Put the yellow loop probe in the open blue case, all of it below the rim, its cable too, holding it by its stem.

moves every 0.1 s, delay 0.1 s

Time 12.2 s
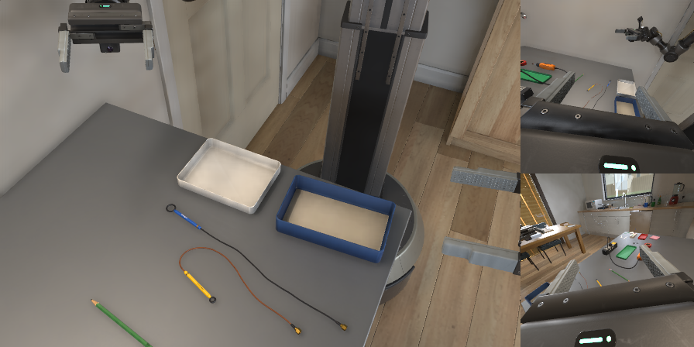C548 R441604397520508402403489479110e456623514 L554613337407511534535505593110e643572377

hold
R503506495502499500500 L501500500
R508514488506497501488 L502500499
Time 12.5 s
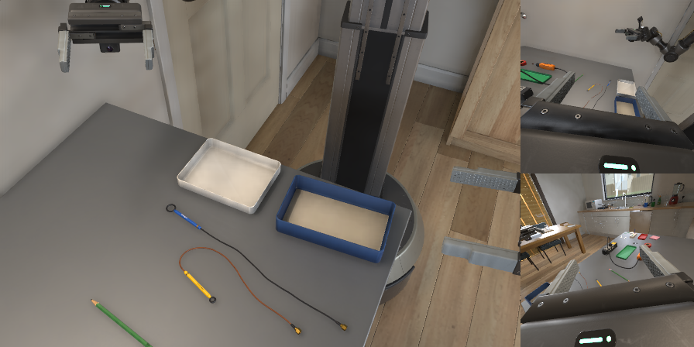C548 R441605397520509402403489479110e456623513 L554613337407511534535505593110e643572377

R514526478511494502500 L505500498
R518535470515492503472 L507500497
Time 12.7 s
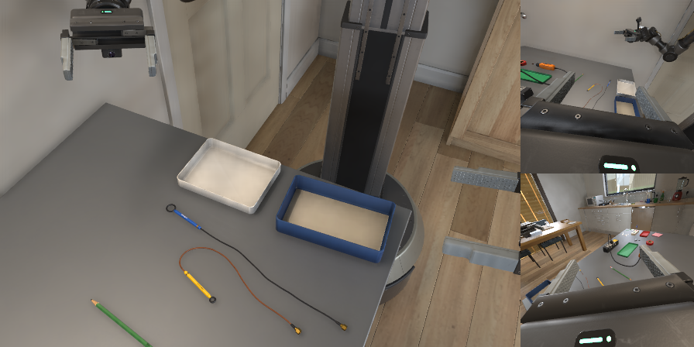C548 R444610392524517405404490474103e454622510 L555613337407511534535505593110e643572377

R521541466517491503500 L510500496
R522543465518490504467 L512500495
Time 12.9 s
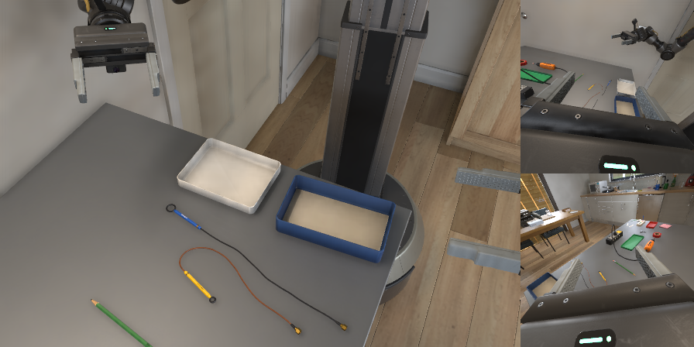C548 R447616387528526408406491468082e450620504 L556613336407511534535505593110e644572377

R522543466519490505500e485489453 L513500495
R521543467519490506478e489488449 L514500495
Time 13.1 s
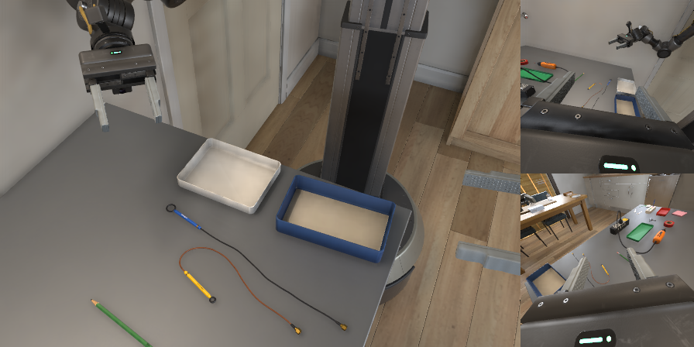C548 R451625380533537413408492461063e447618495 L558613335407512534535505594110e645572377

R521543468518491506500 L515500495
R521544468518490507485 L517500494
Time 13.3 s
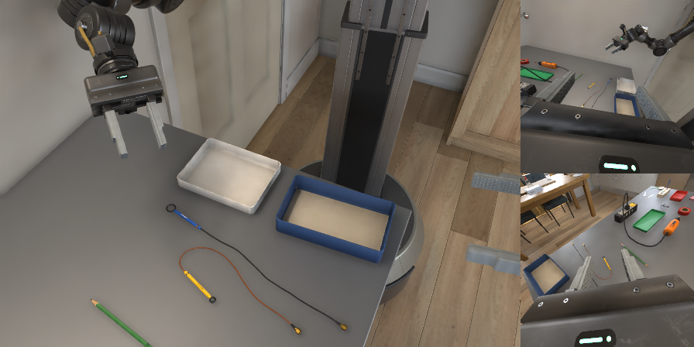C548 R455633374537548421411494455046e446616485 L561613334407512534535505594110e645572377

R520544469517491507500 L516500495
R519544470517491508496 L516500494
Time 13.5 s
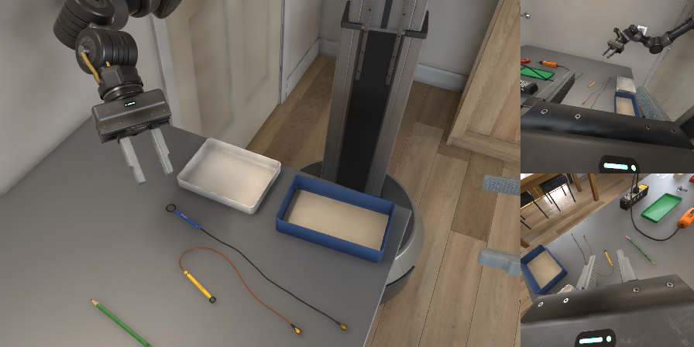C548 R460644366540561431415496447030e445613475 L565613333407511534535505594110e646572377

R519546471517491509500 L515500495
R519546471517490509500 L515499495
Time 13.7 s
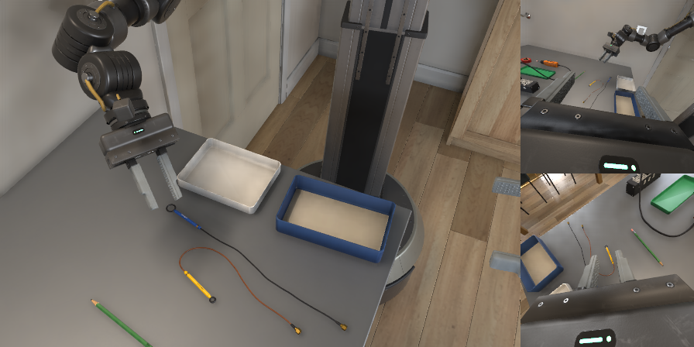C548 R463652361540570441419497441030e447609464 L568613332407512534535505594110e647573377

R518547473516490510500e514471437 L513500495
R517547476515490510500e517464436 L511500496
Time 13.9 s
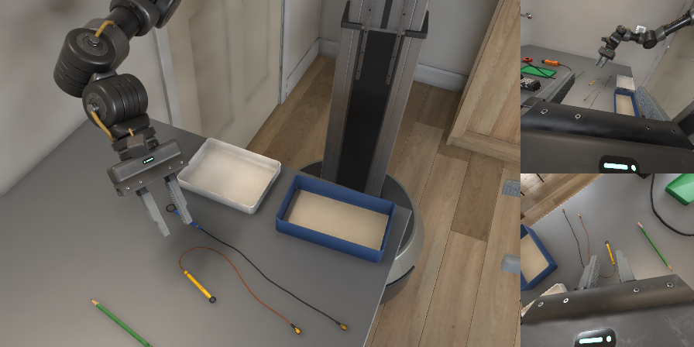C548 R467661356540578451423499436030e449604452 L570613331407512534535505594110e647573378

R512543483513492510500e520464441 L508500497
R507535489511494508500e526466448 L506499499
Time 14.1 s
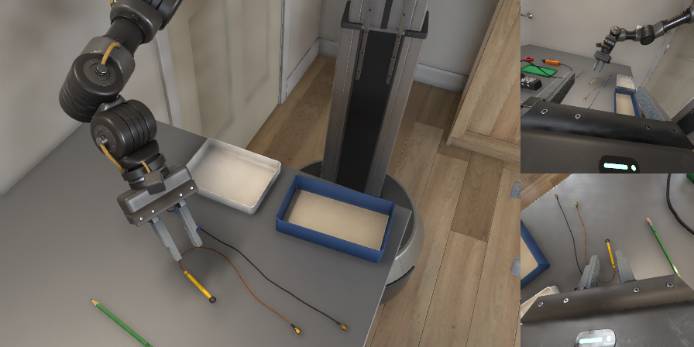C548 R469669352538584460427500432030e453597441 L572613330407511534535505594110e647573378

R502523495507497506500e522477465
L501500501
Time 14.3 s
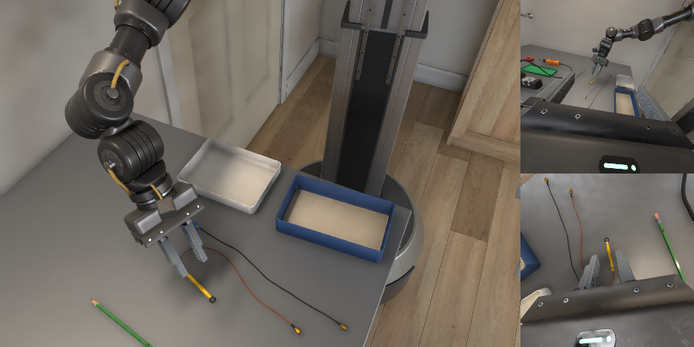C548 R470673351535586464428500430030e458591432 L572613330407511534535505594110e647573378

hold
hold
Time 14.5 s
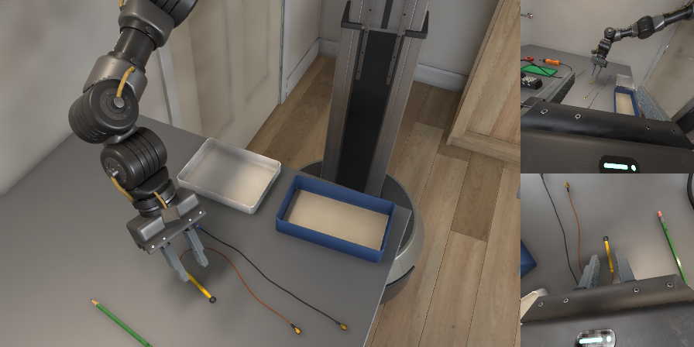C548 R470673351535587464428500430030e459591432 L572613330407511534535505593110e647573378

L499499500
R501502500
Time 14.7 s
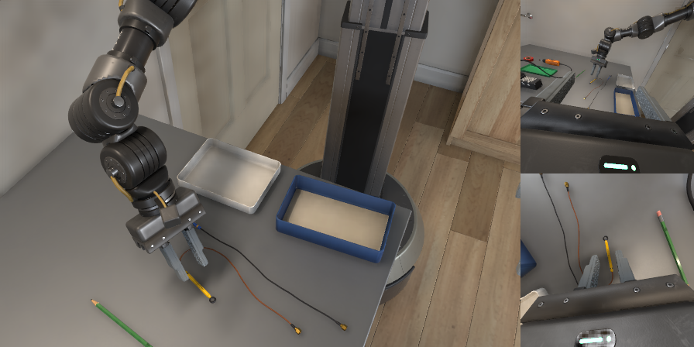C548 R469673351535587464428500430030e459591432 L572613330407512534535505593110e647573378

R502507499
R505513498
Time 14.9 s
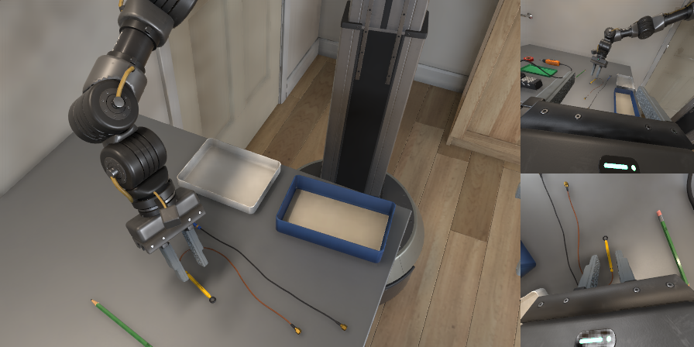C548 R470674351535587464428500430030e459591431 L572613330407511534535505593110e647573378

R506516498
R501514496500500501500
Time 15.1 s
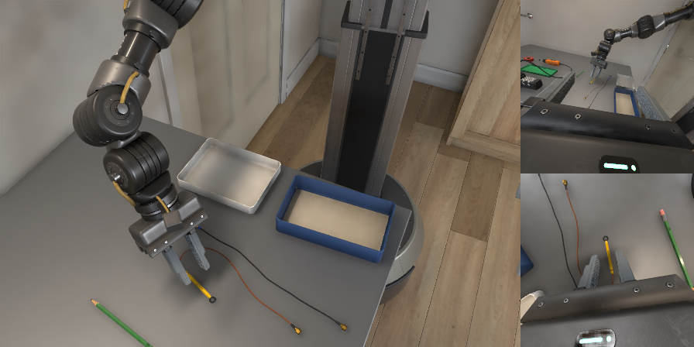C548 R471678351535586464428500430030e464589428 L572613330407511534535505593110e647573378

R499511495e518491485 Le500500500
R500512498500500500500e516495490
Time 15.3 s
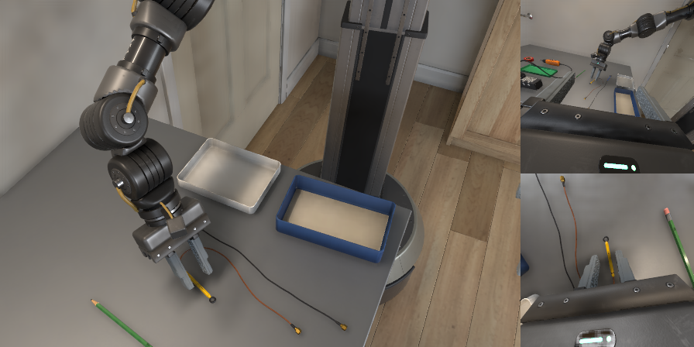C548 R471679350534587464428499431030e466589425 L572613330407511534535505594110e648574378

R503512500
hold
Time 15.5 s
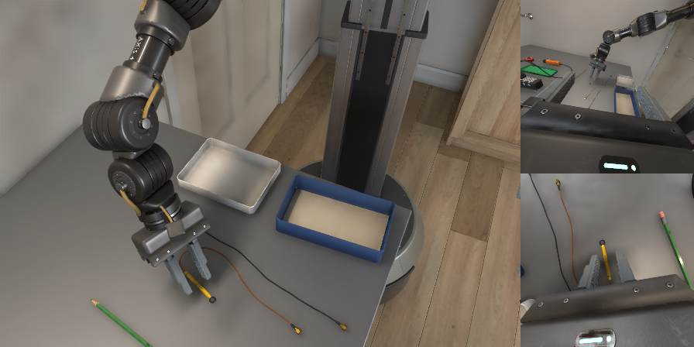C548 R471681349534587463427499431030e469587423 L572613330407511534535505593110e647573378

hold
hold
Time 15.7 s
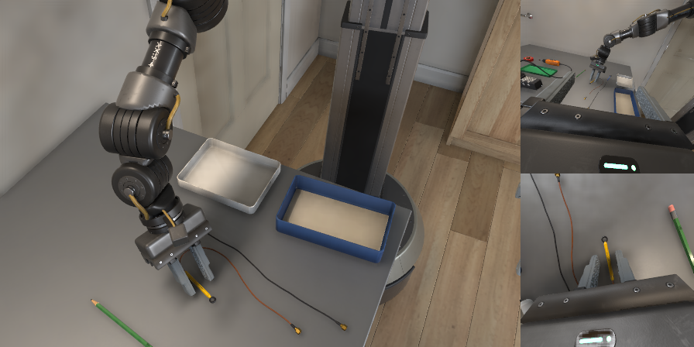C548 R471682350535587464428500431030e471588423 L572613330407511534535505593110e647573378

R500501500500500500470
hold
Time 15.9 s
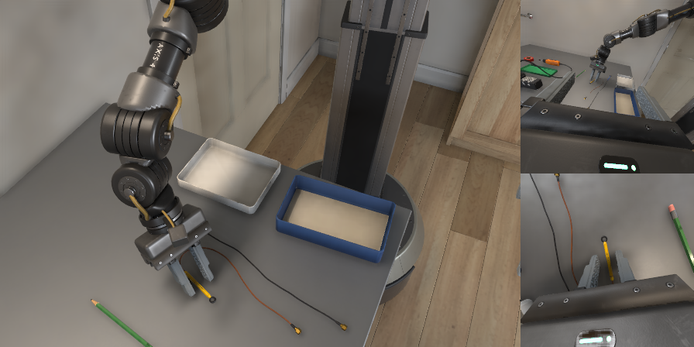C548 R471683350535587464428500431025e471588423 L572613330407511534535505593110e647573378

hold
hold
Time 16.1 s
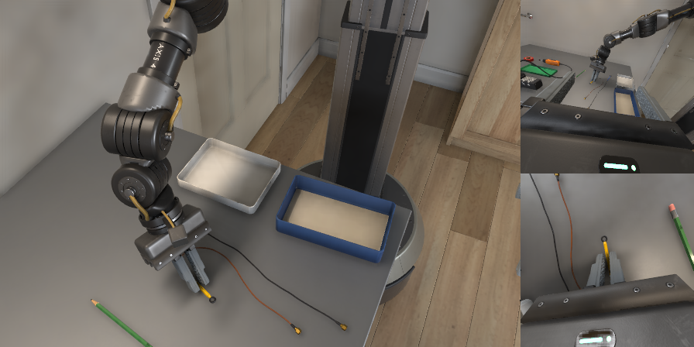C548 R471683350535587464428500431005e471588423 L572613330407511534535505593110e647573378

hold
hold
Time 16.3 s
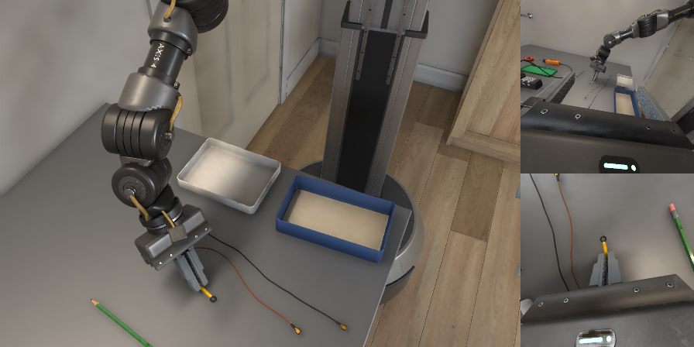C548 R471683350535587464428500431005e471588423 L572613330407511534535505593110e647573378

R503492499e483496505
R506480496e467492511
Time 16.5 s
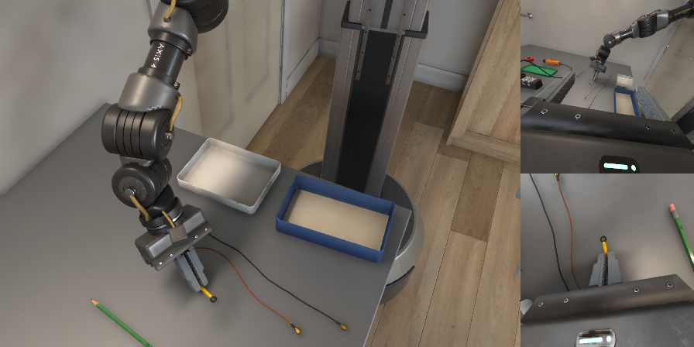C548 R472681349535587464428500431005e470588423 L572613330407511534535505593110e647573378

R511463491
R517453487500501500500
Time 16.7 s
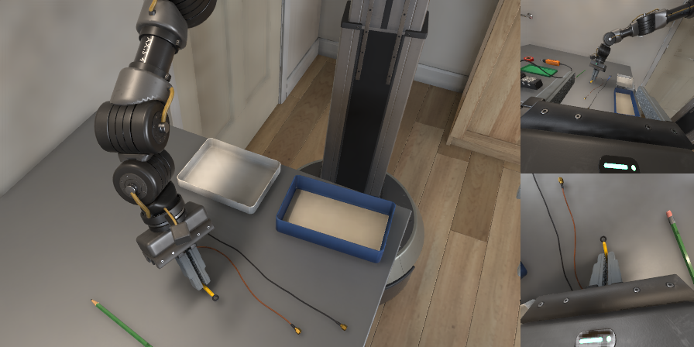C548 R473677348534587464428500431005e462586426 L572613330407511534535505593110e647573378

R524448482500502500500
R530450479500502500500
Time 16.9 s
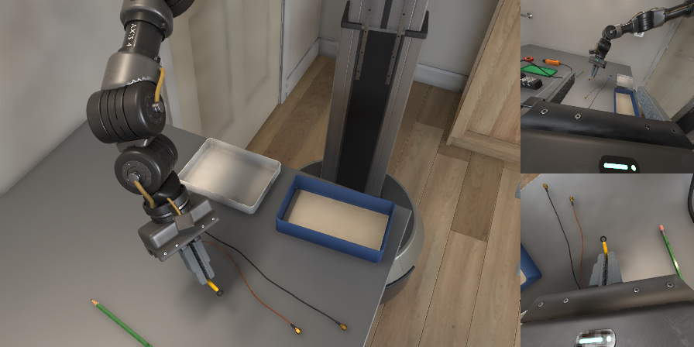C548 R477667345534587464427500432005e457582427 L572612330407512534535505593110e647573378

R534453476501502500500e510482484
R536456474501502500500
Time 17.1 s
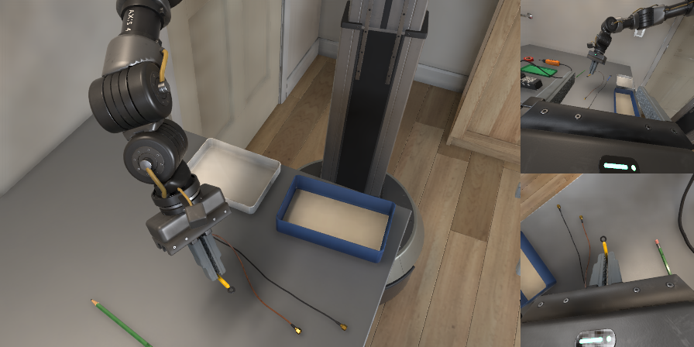C548 R483658341533587463426500433005e458579425 L572613330407511534535505593110e647573378

R538458472501502500500
R539459471501502501500
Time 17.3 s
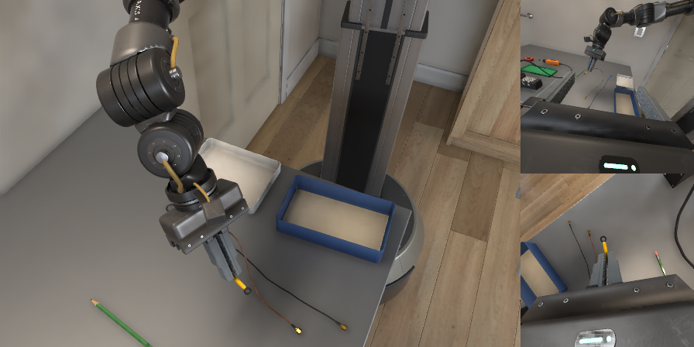C548 R490650336533587464425500433005e462575420 L572613330407511534535505593110e647573378

R538459473501502501500
R537457476501502501500
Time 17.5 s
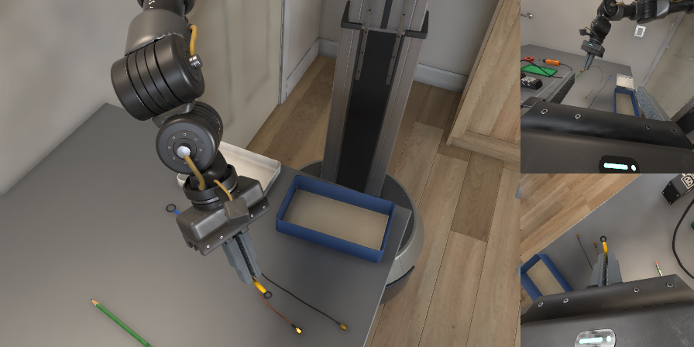C548 R497642330532588464424500434005e470569415 L572613330407511534535505593110e647573378

R534453480501503501500
R531448484501503501500
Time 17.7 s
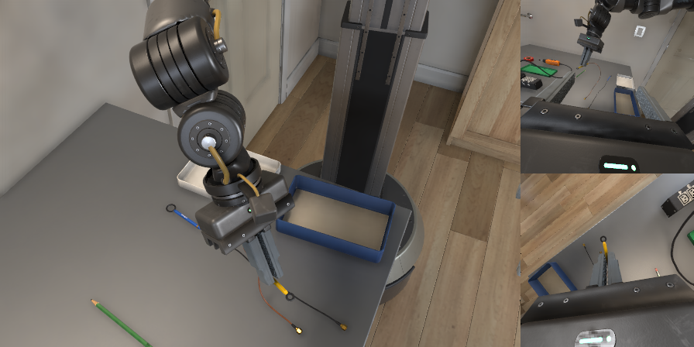C548 R506631325530588464423500436005e476563411 L572613330407511534535505593110e647573378

R524444492501502501500
R518442499501502501500
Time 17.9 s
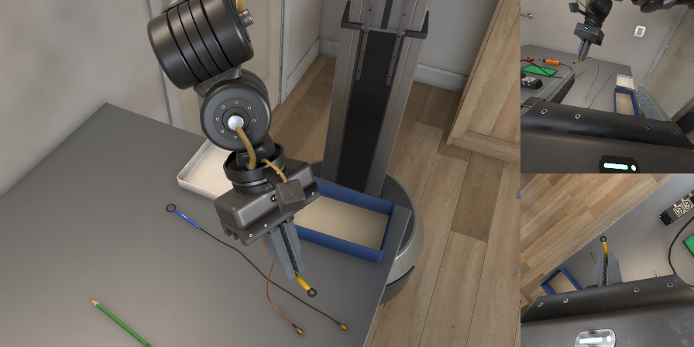C548 R509623324529589464422500437005e479557409 L572613330407511534535505593110e647573378

R511441508501502501500
R507442517502502501500
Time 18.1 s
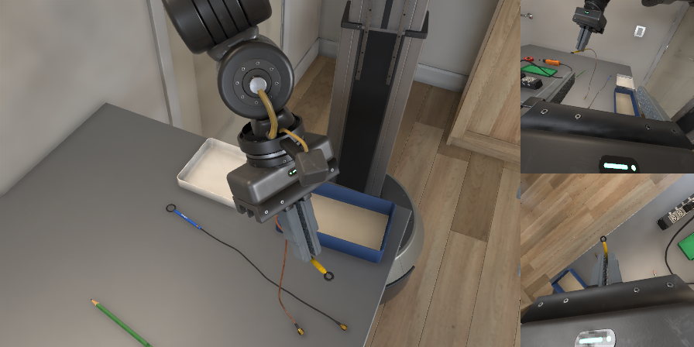C548 R512612325528589464421499438005e478551408 L572613330407511534535505593110e647573378

R505445527502502501500e473475508
R505452537502502500500e466475511
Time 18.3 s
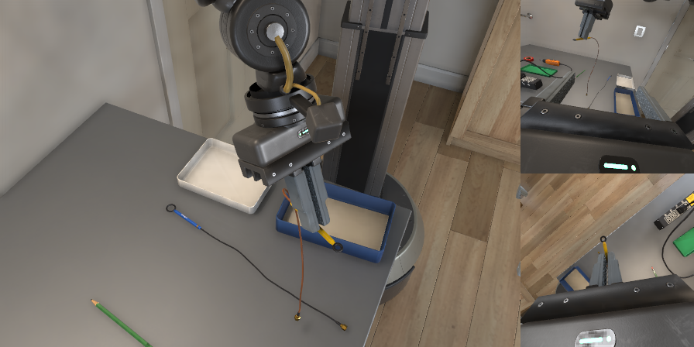C548 R513601329527589464420499440005e473547409 L572613330407511534535505593110e647573378

R506466548501502500500e457478515
R506480556502502500500e458481519
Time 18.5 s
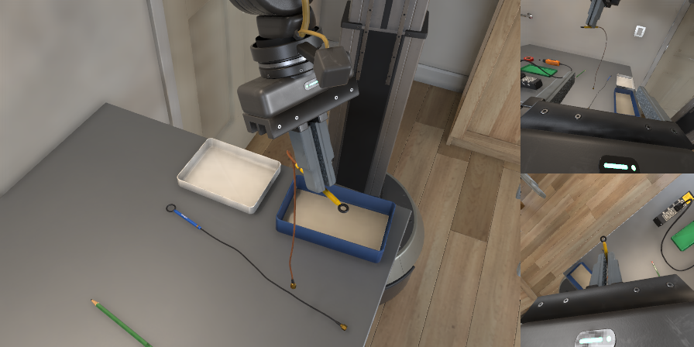C548 R514593339525590463419499441005e466542412 L572613330407511534535505593110e647573378

R507495559e461483519 Le500501500
R506502556502501500500e466482519
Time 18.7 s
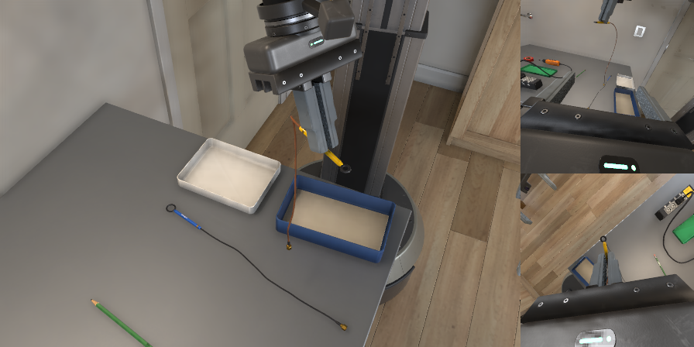C548 R515591348524590463418499442005e458539416 L572612330407511534535505593110e647573378

R506508550502501500500e473480517
R505510545e478482515
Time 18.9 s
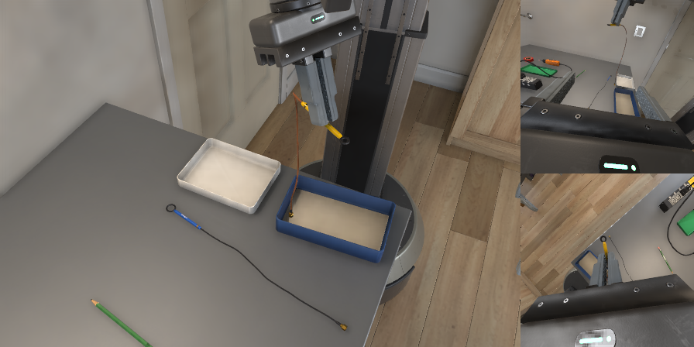C548 R516593357524590463418498443005e453536419 L572613330407511534535505593110e647573378

R505511540502501499500e484486512 L501500500
R504511535e488494509
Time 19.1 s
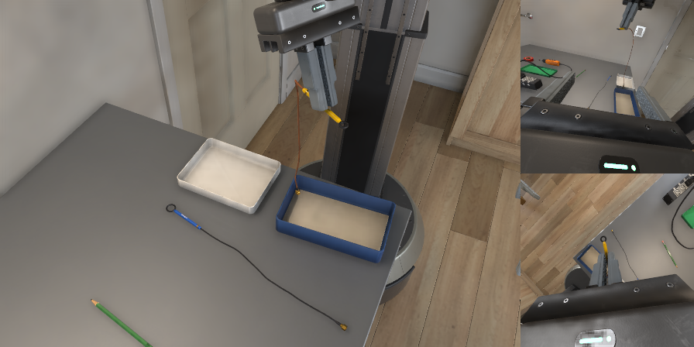C548 R517594365523590464417499444005e449533421 L572613330407511534535505593110e647573378

R503510526
R502508517
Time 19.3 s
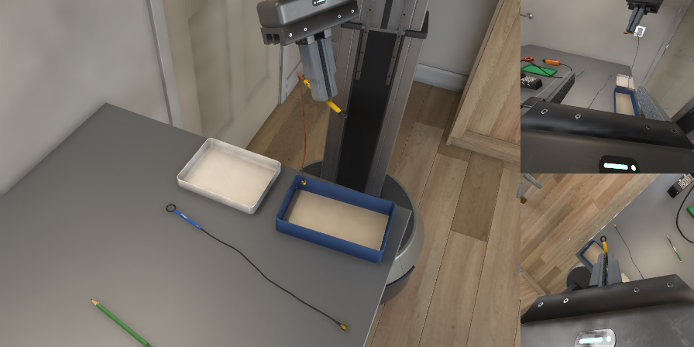C548 R518596370524590464417499444005e448532423 L572613330407511534535505593110e647573378

R501505509
hold
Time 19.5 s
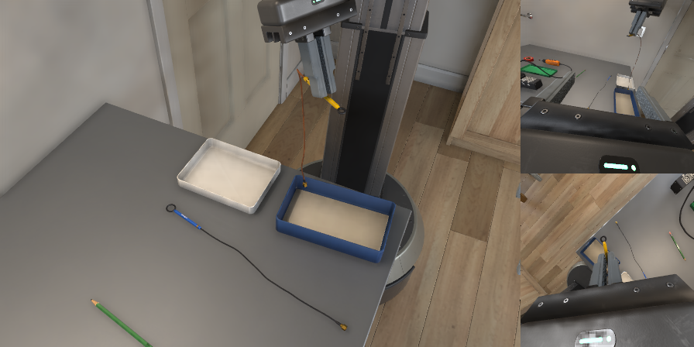C548 R518597372524590464417500444005e447533423 L572613330407511534535505593110e647573378

hold
hold
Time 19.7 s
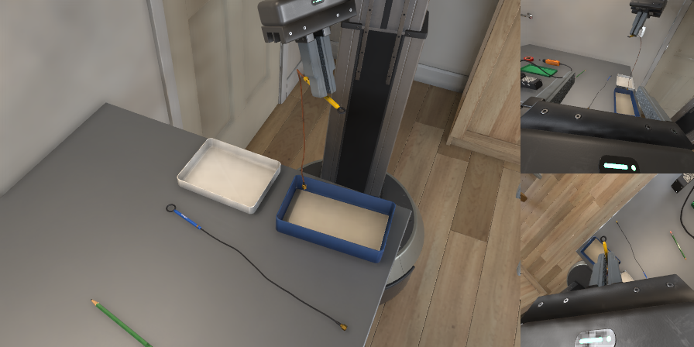C548 R518598372524590465417500444005e447533423 L572613330407511534535505593110e647573378

hold
hold
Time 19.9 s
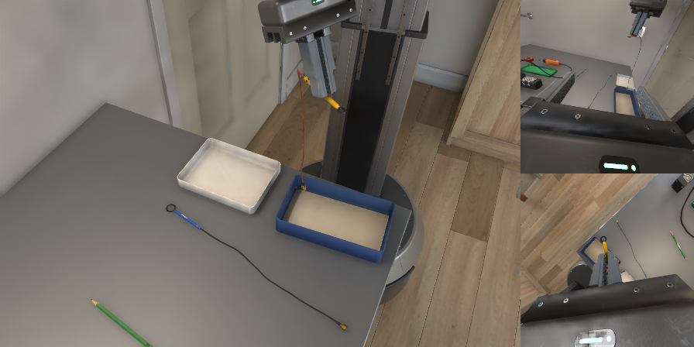C548 R518598372524590465417500444005e447533423 L572613330407511534535505593110e647573378

hold
hold
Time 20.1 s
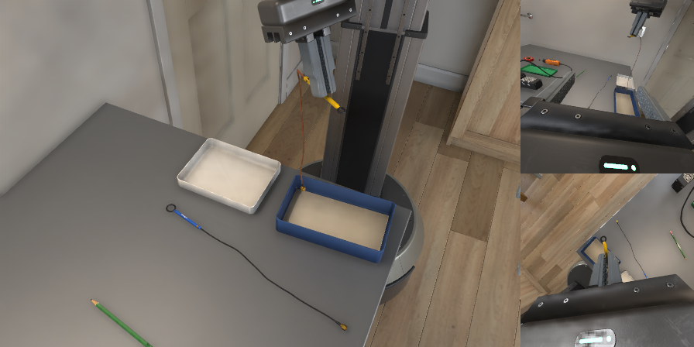C548 R518598372524590465417500444005e447533423 L572613330407511534535505593110e647573378

hold
hold
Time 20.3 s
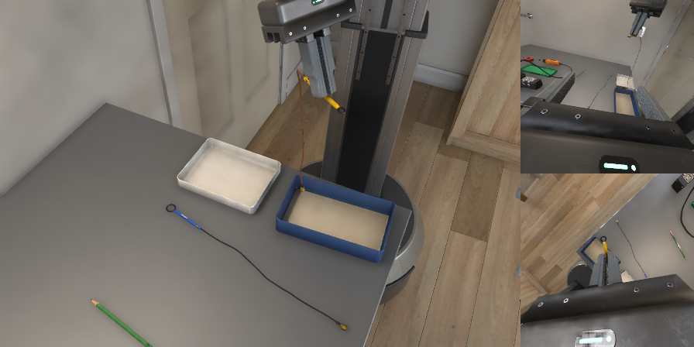C548 R518598372524590465417500444005e447533423 L572613330407511534535505593110e647573378

hold
hold
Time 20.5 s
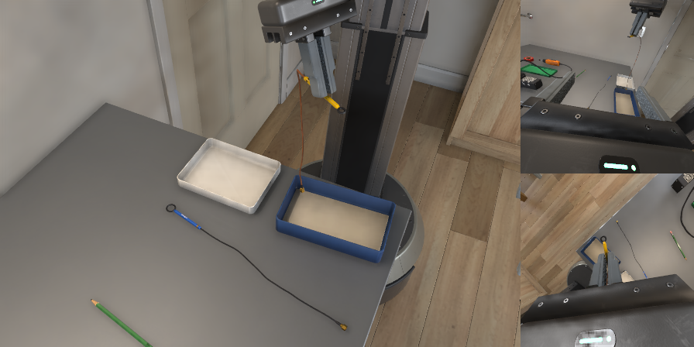C548 R518598372524590465417500444005e447533423 L572613330407511534535505593110e647573378

hold
hold
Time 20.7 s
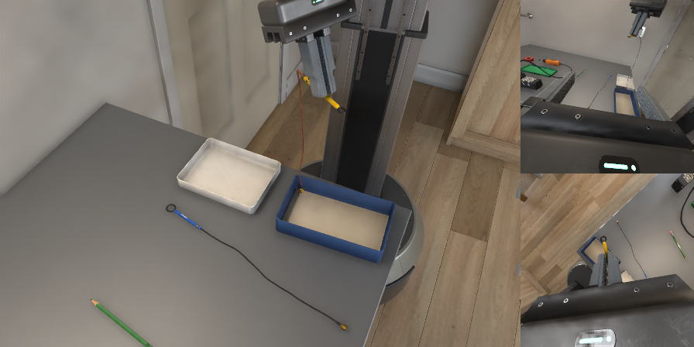C548 R518598372524590465417500444005e447533423 L572613330407511534535505593110e647573378

hold
hold
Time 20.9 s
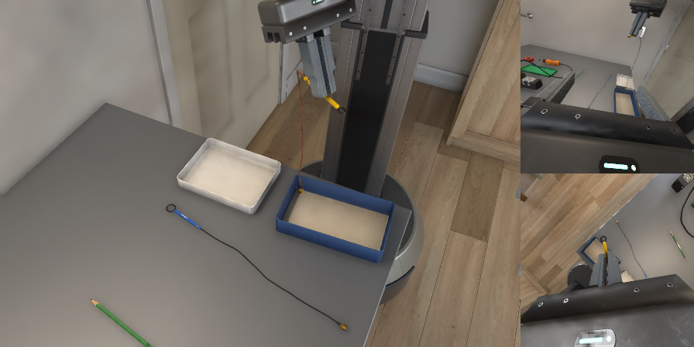C548 R518598372524590465417500444005e447533423 L572613330407511534535505593110e647573378

hold
hold
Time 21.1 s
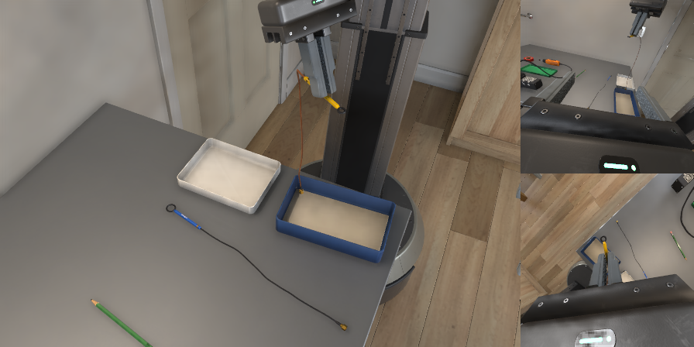C548 R518598372524590465417500444005e447533423 L572613330407511534535505593110e647573378

hold
hold
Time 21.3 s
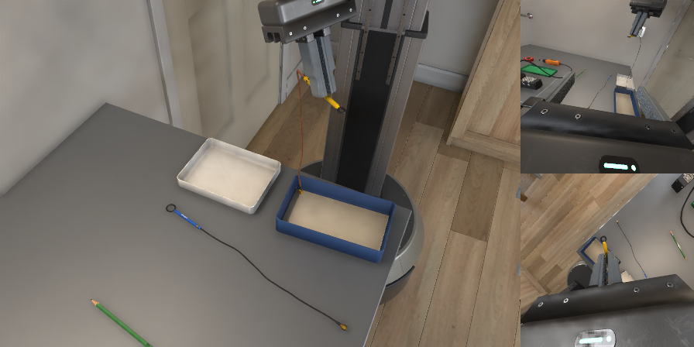C548 R518598372524590465417500444005e447533423 L572613330407511534535505593110e647573378

hold
R501507497
R503516493500499500500
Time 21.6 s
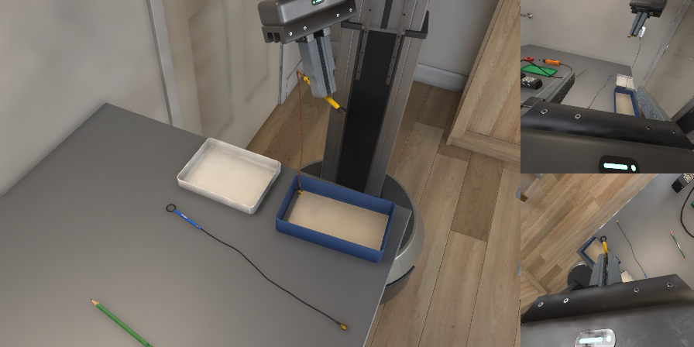C548 R518598372524590464417500444005e447533423 L572613330407511534535505593110e647573378

R508528487500498500500
R513534481500497500500
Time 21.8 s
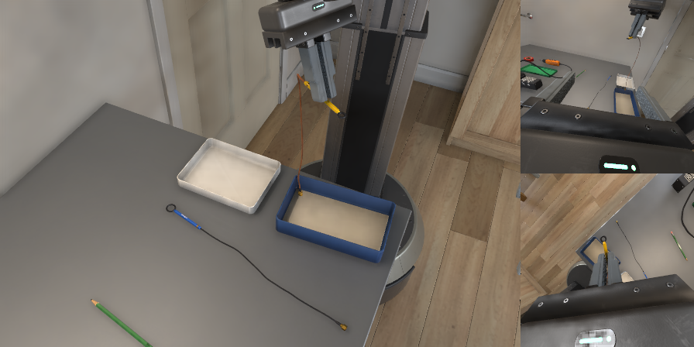C548 R518601371524590465418500443005e449537421 L572612330407511534535505593110e647573378

R521536477499496500500
R529533476499496499500
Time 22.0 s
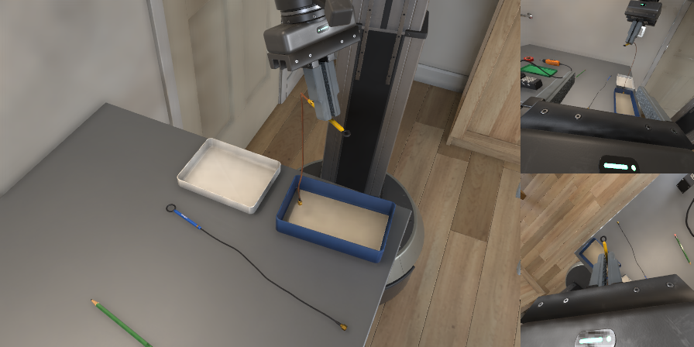C548 R522610366525591466420500441005e453542419 L572613330407512534535505593110e647573378

R535528477498496499500
R538524477
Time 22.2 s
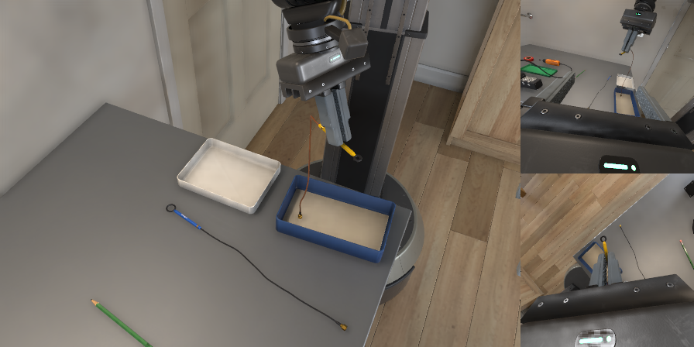C548 R528616361527590466421501439005e458546416 L572613330407511534535505593110e647573378

R540524477
R539526477498502499500
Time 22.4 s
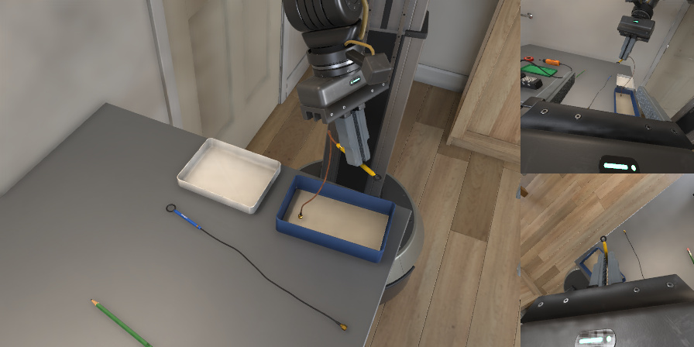C548 R534619358527590466422500438005e466549412 L572613330407512534535505593110e647573378

R536528476498503499500
R531531476498504499500
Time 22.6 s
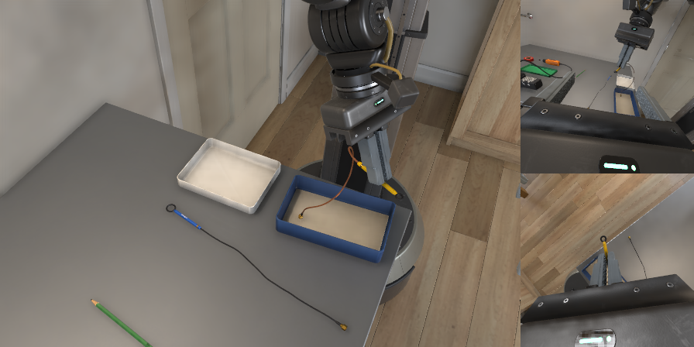C548 R543626352527590465421500439005e474553410 L572613330407511534535505593110e647573378

R518536478498504499500
R505542484497503499500
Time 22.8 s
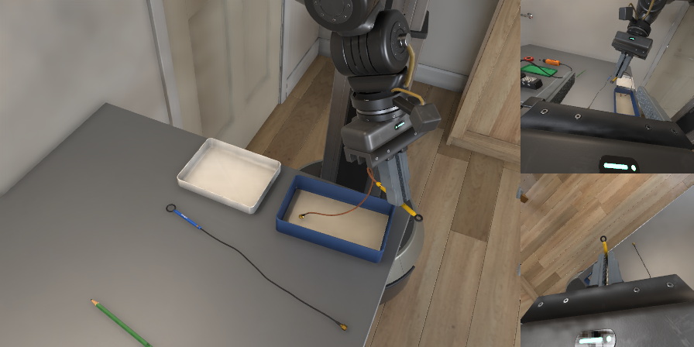C548 R548632348527589464419500441005e480557408 L572613330407511534535505593110e647573378

R495545498498498499500
R492545514499493499500
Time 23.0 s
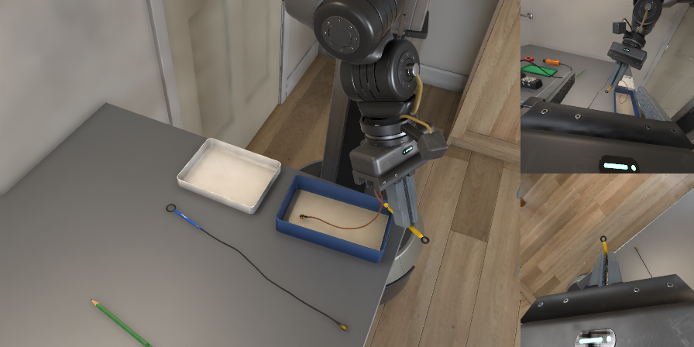C548 R547638346527589462419500442005e481563409 L573613330407511534535505593110e647573378

R491542527499488499500
R494539534499485499500
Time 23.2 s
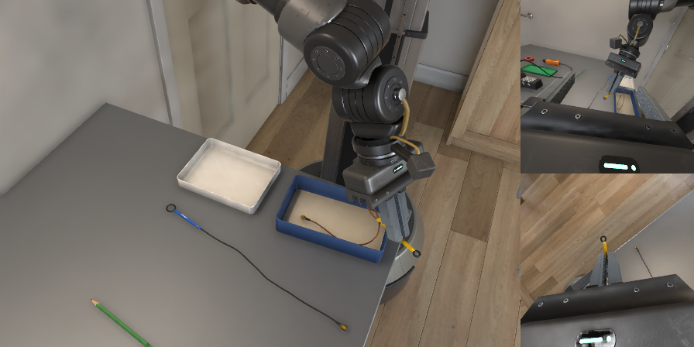C548 R546647349529588464422500437005e478568412 L572613330407511534535505593110e647573378

R495535538500484500500
R497532540500483500500
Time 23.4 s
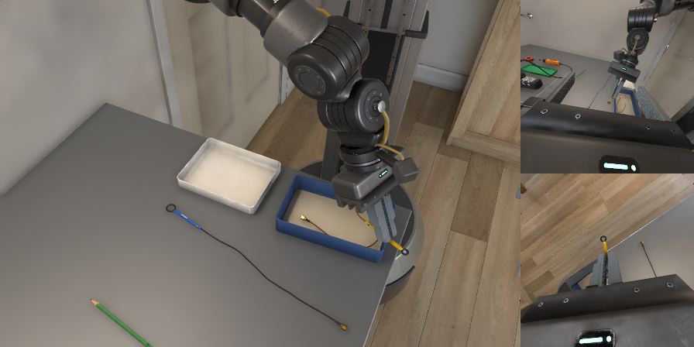C548 R545654356533588466429500429005e474572414 L572613330407511534535505593110e647573378

R497531542500483500500
R496530542500483500500
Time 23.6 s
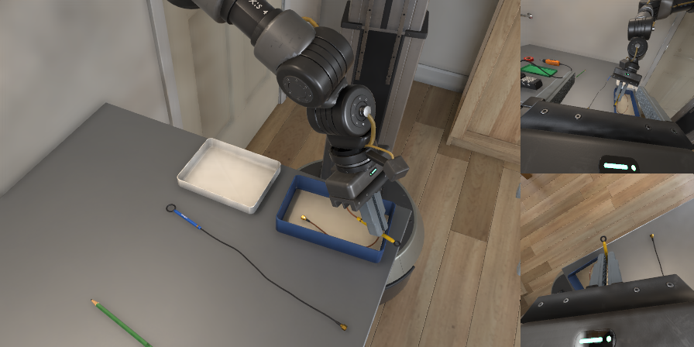C548 R544662365537588471440499420005e470575417 L572613330407511534535505593110e647573378

R492532540501484500500
R489533535500486499500
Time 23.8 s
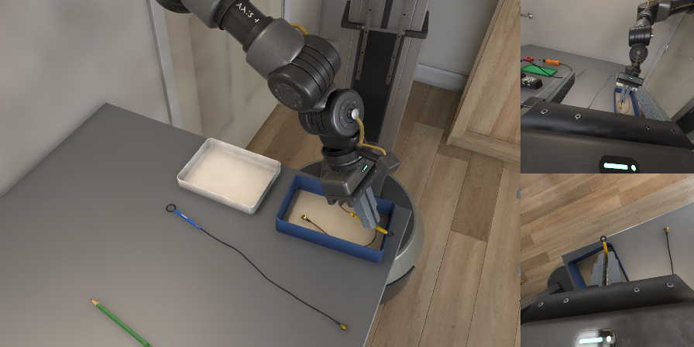C548 R543668373540588475449499414005e468578419 L572613330407511534535505593110e647573378

R485533528500490500500
R485529521500493500500
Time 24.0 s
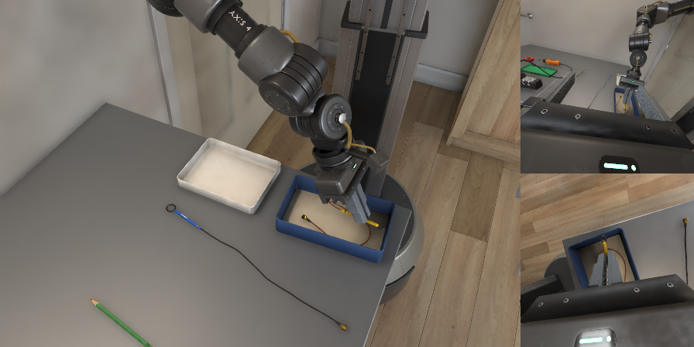C548 R541673378542588478454500411005e465582422 L572613330407511534535505593110e647573378

R486522513500496500500
R489516508500497500500
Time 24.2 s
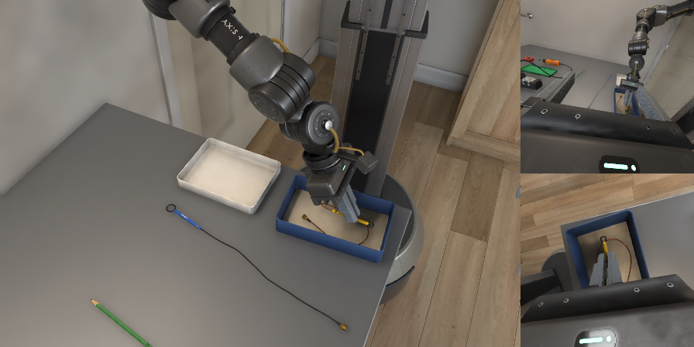C548 R538678381543588480458500409005e464584424 L572613330407511534535505593110e647573378

R492510505
R496504503500499500500
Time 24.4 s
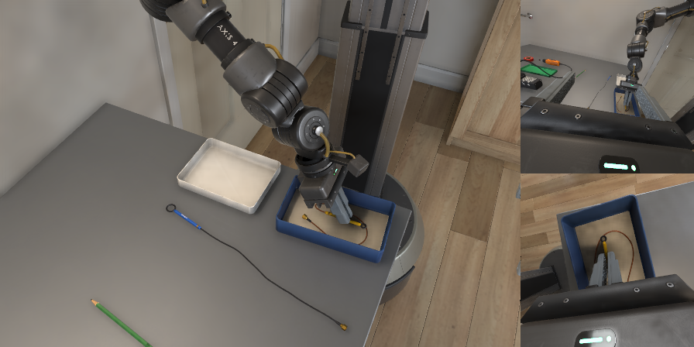C548 R536681383543588481459500409005e463585425 L572613330407511534535505593110e647573378

R498502502
hold
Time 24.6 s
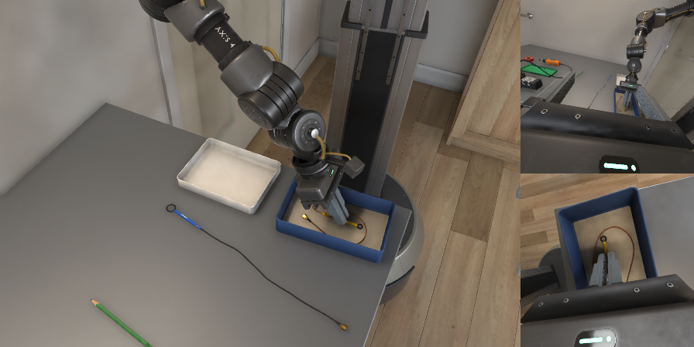C548 R535681383543588481460500408005e462585425 L572613330407511534535505593110e647573378

hold
hold
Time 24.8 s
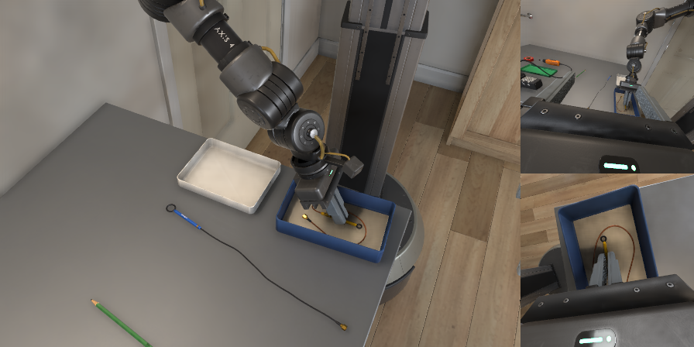C548 R535682383543588481460500408005e462585425 L572613330407511534535505593110e647573378

hold
hold
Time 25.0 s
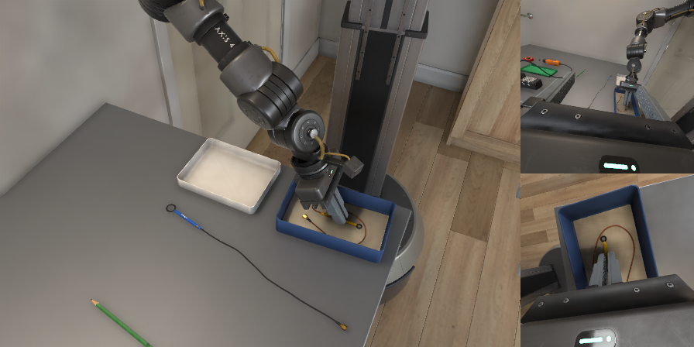C548 R535682383543588481460500408005e462585425 L572613330407511534535505593110e647573378

hold
hold
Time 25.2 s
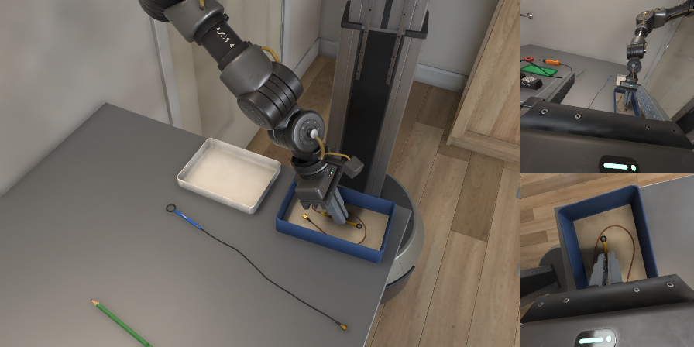C548 R535682383543588481460500408005e462585425 L572613330407511534535505593110e647573378

hold
hold
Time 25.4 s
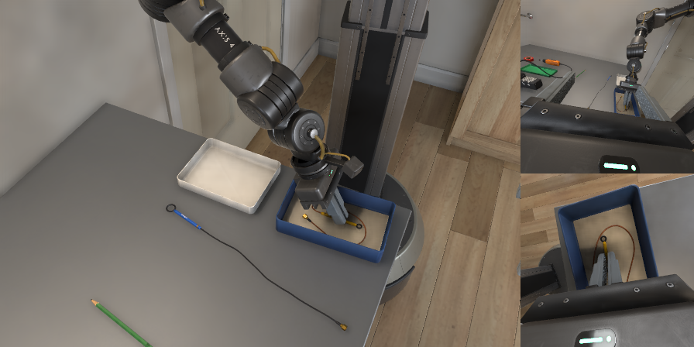C548 R535682383543588481460500408005e462585425 L572613330407511534535505593110e647573378

hold
hold
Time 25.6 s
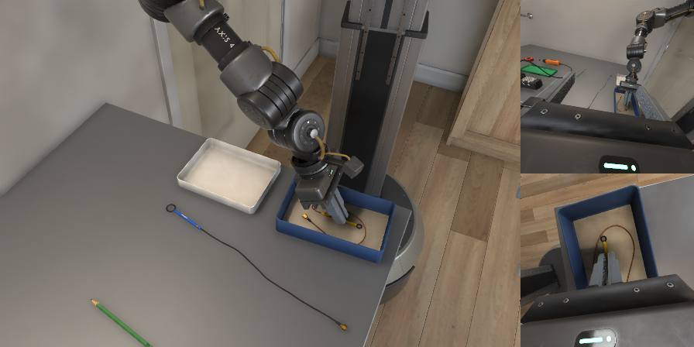C548 R535682383543588481460500408005e462585425 L572613330407511534535505593110e647573378

R500500500500500500510
hold
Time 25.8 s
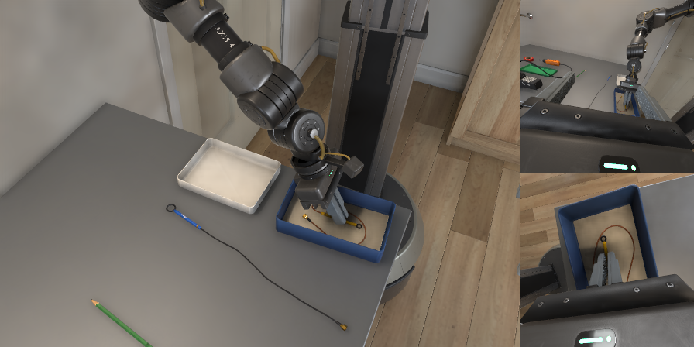C548 R535682383543588481460500408005e462585425 L572613330407511534535505593110e647573378

hold
hold
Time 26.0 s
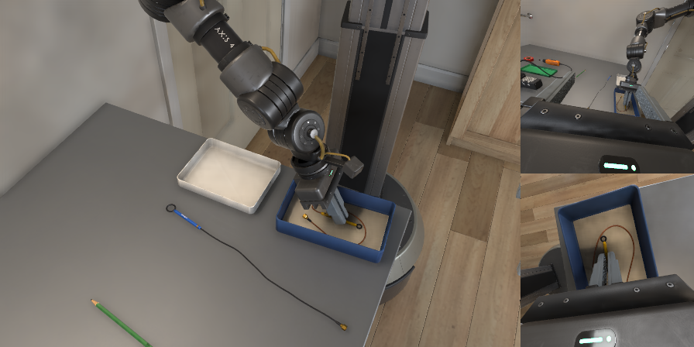C548 R535682383543588481460500408014e462585425 L572613330407511534535505593110e647573378

R499498500
R498488501
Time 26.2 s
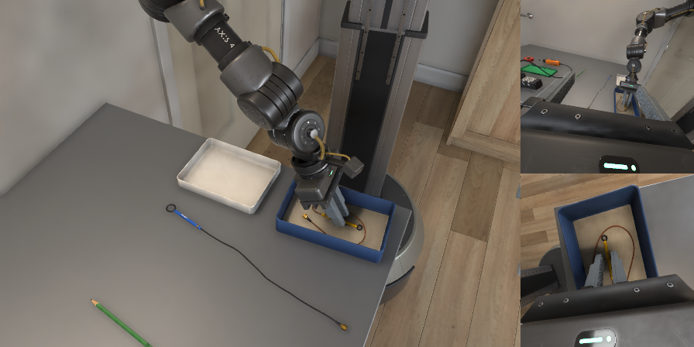C548 R535682383543588481460500408015e462585425 L572613330407511534535505593110e647573378

R496474501e489481496
R493458503e480470496
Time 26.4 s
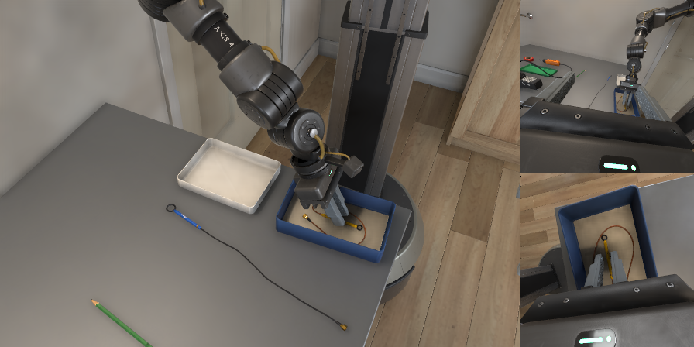C548 R535679384543588481460500408015e460582425 L572613330407511534535505593110e647573378

R488447505500500500530
R483443508
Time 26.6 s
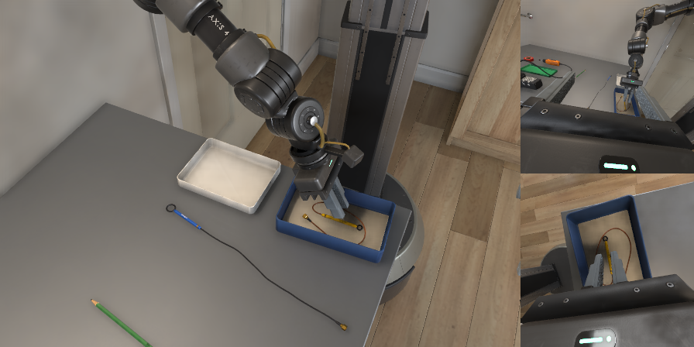C548 R534671384543588481460500409015e456576424 L572613330407511534535505593110e647573378

R480444509501500500535
R481453509
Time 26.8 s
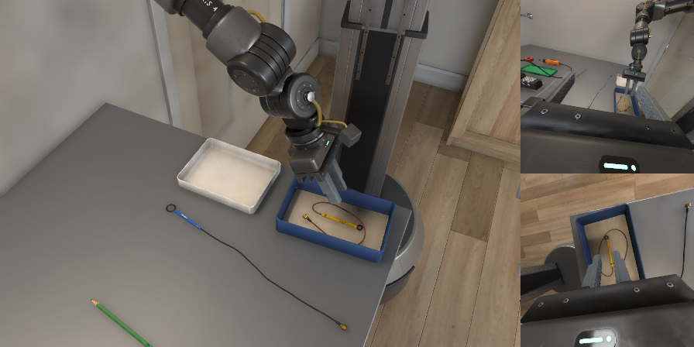C548 R530660386543588480459499409036e450568425 L572613330407511534535505593110e647573378

R485464507
R491480504
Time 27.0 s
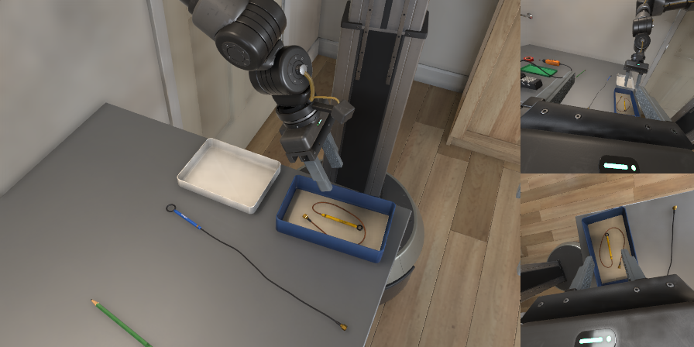C548 R526650387543588481459500409050e446563427 L572613330407511534535505593110e647573378

R496492502
hold
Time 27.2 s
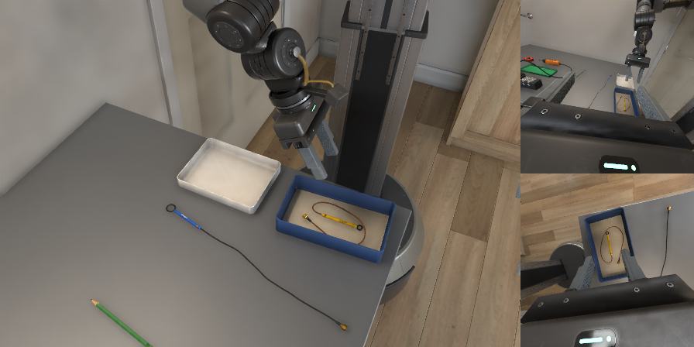C548 R525648388543588481459500409050e445562427 L572613330407511534535505593110e647573378

hold
hold
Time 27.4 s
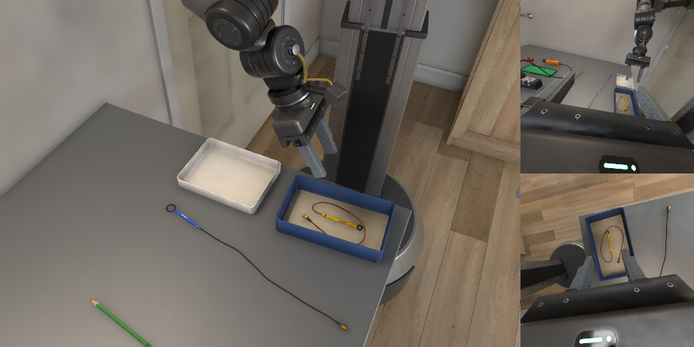C548 R525648388543588481459500409050e445562427 L572613330407511534535505593110e647573378

R500500500
hold
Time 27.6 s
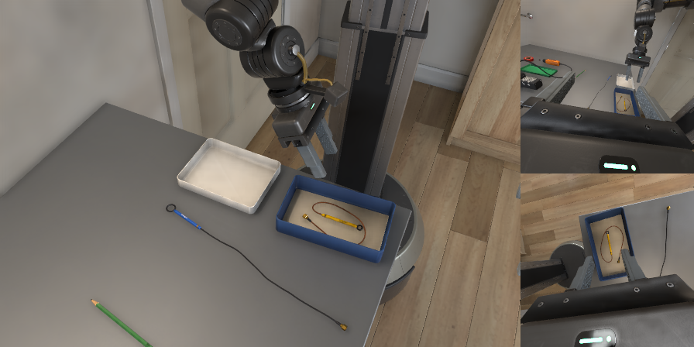C548 R525648388543588481460500409050e445562427 L572613330407511534535505593110e647573378

hold
hold
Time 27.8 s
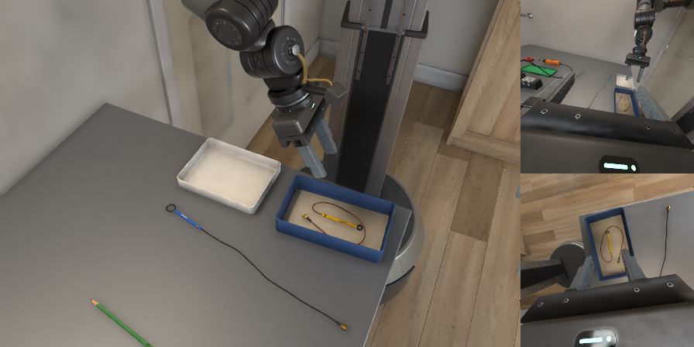C548 R525648388543588481460500409050e445562427 L572613330407511534535505593110e647573378

hold
hold
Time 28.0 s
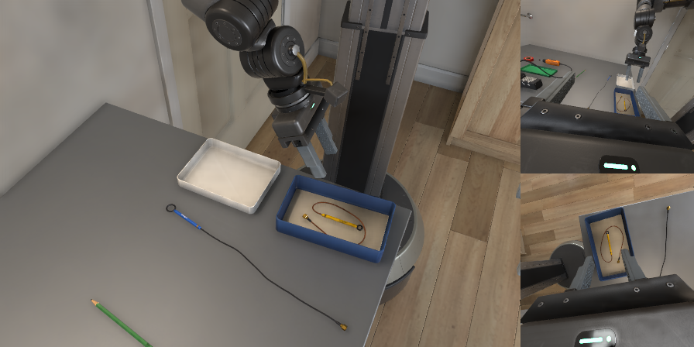C548 R525648388543588481460500409050e445562427 L572613330407511534535505593110e647573378

done
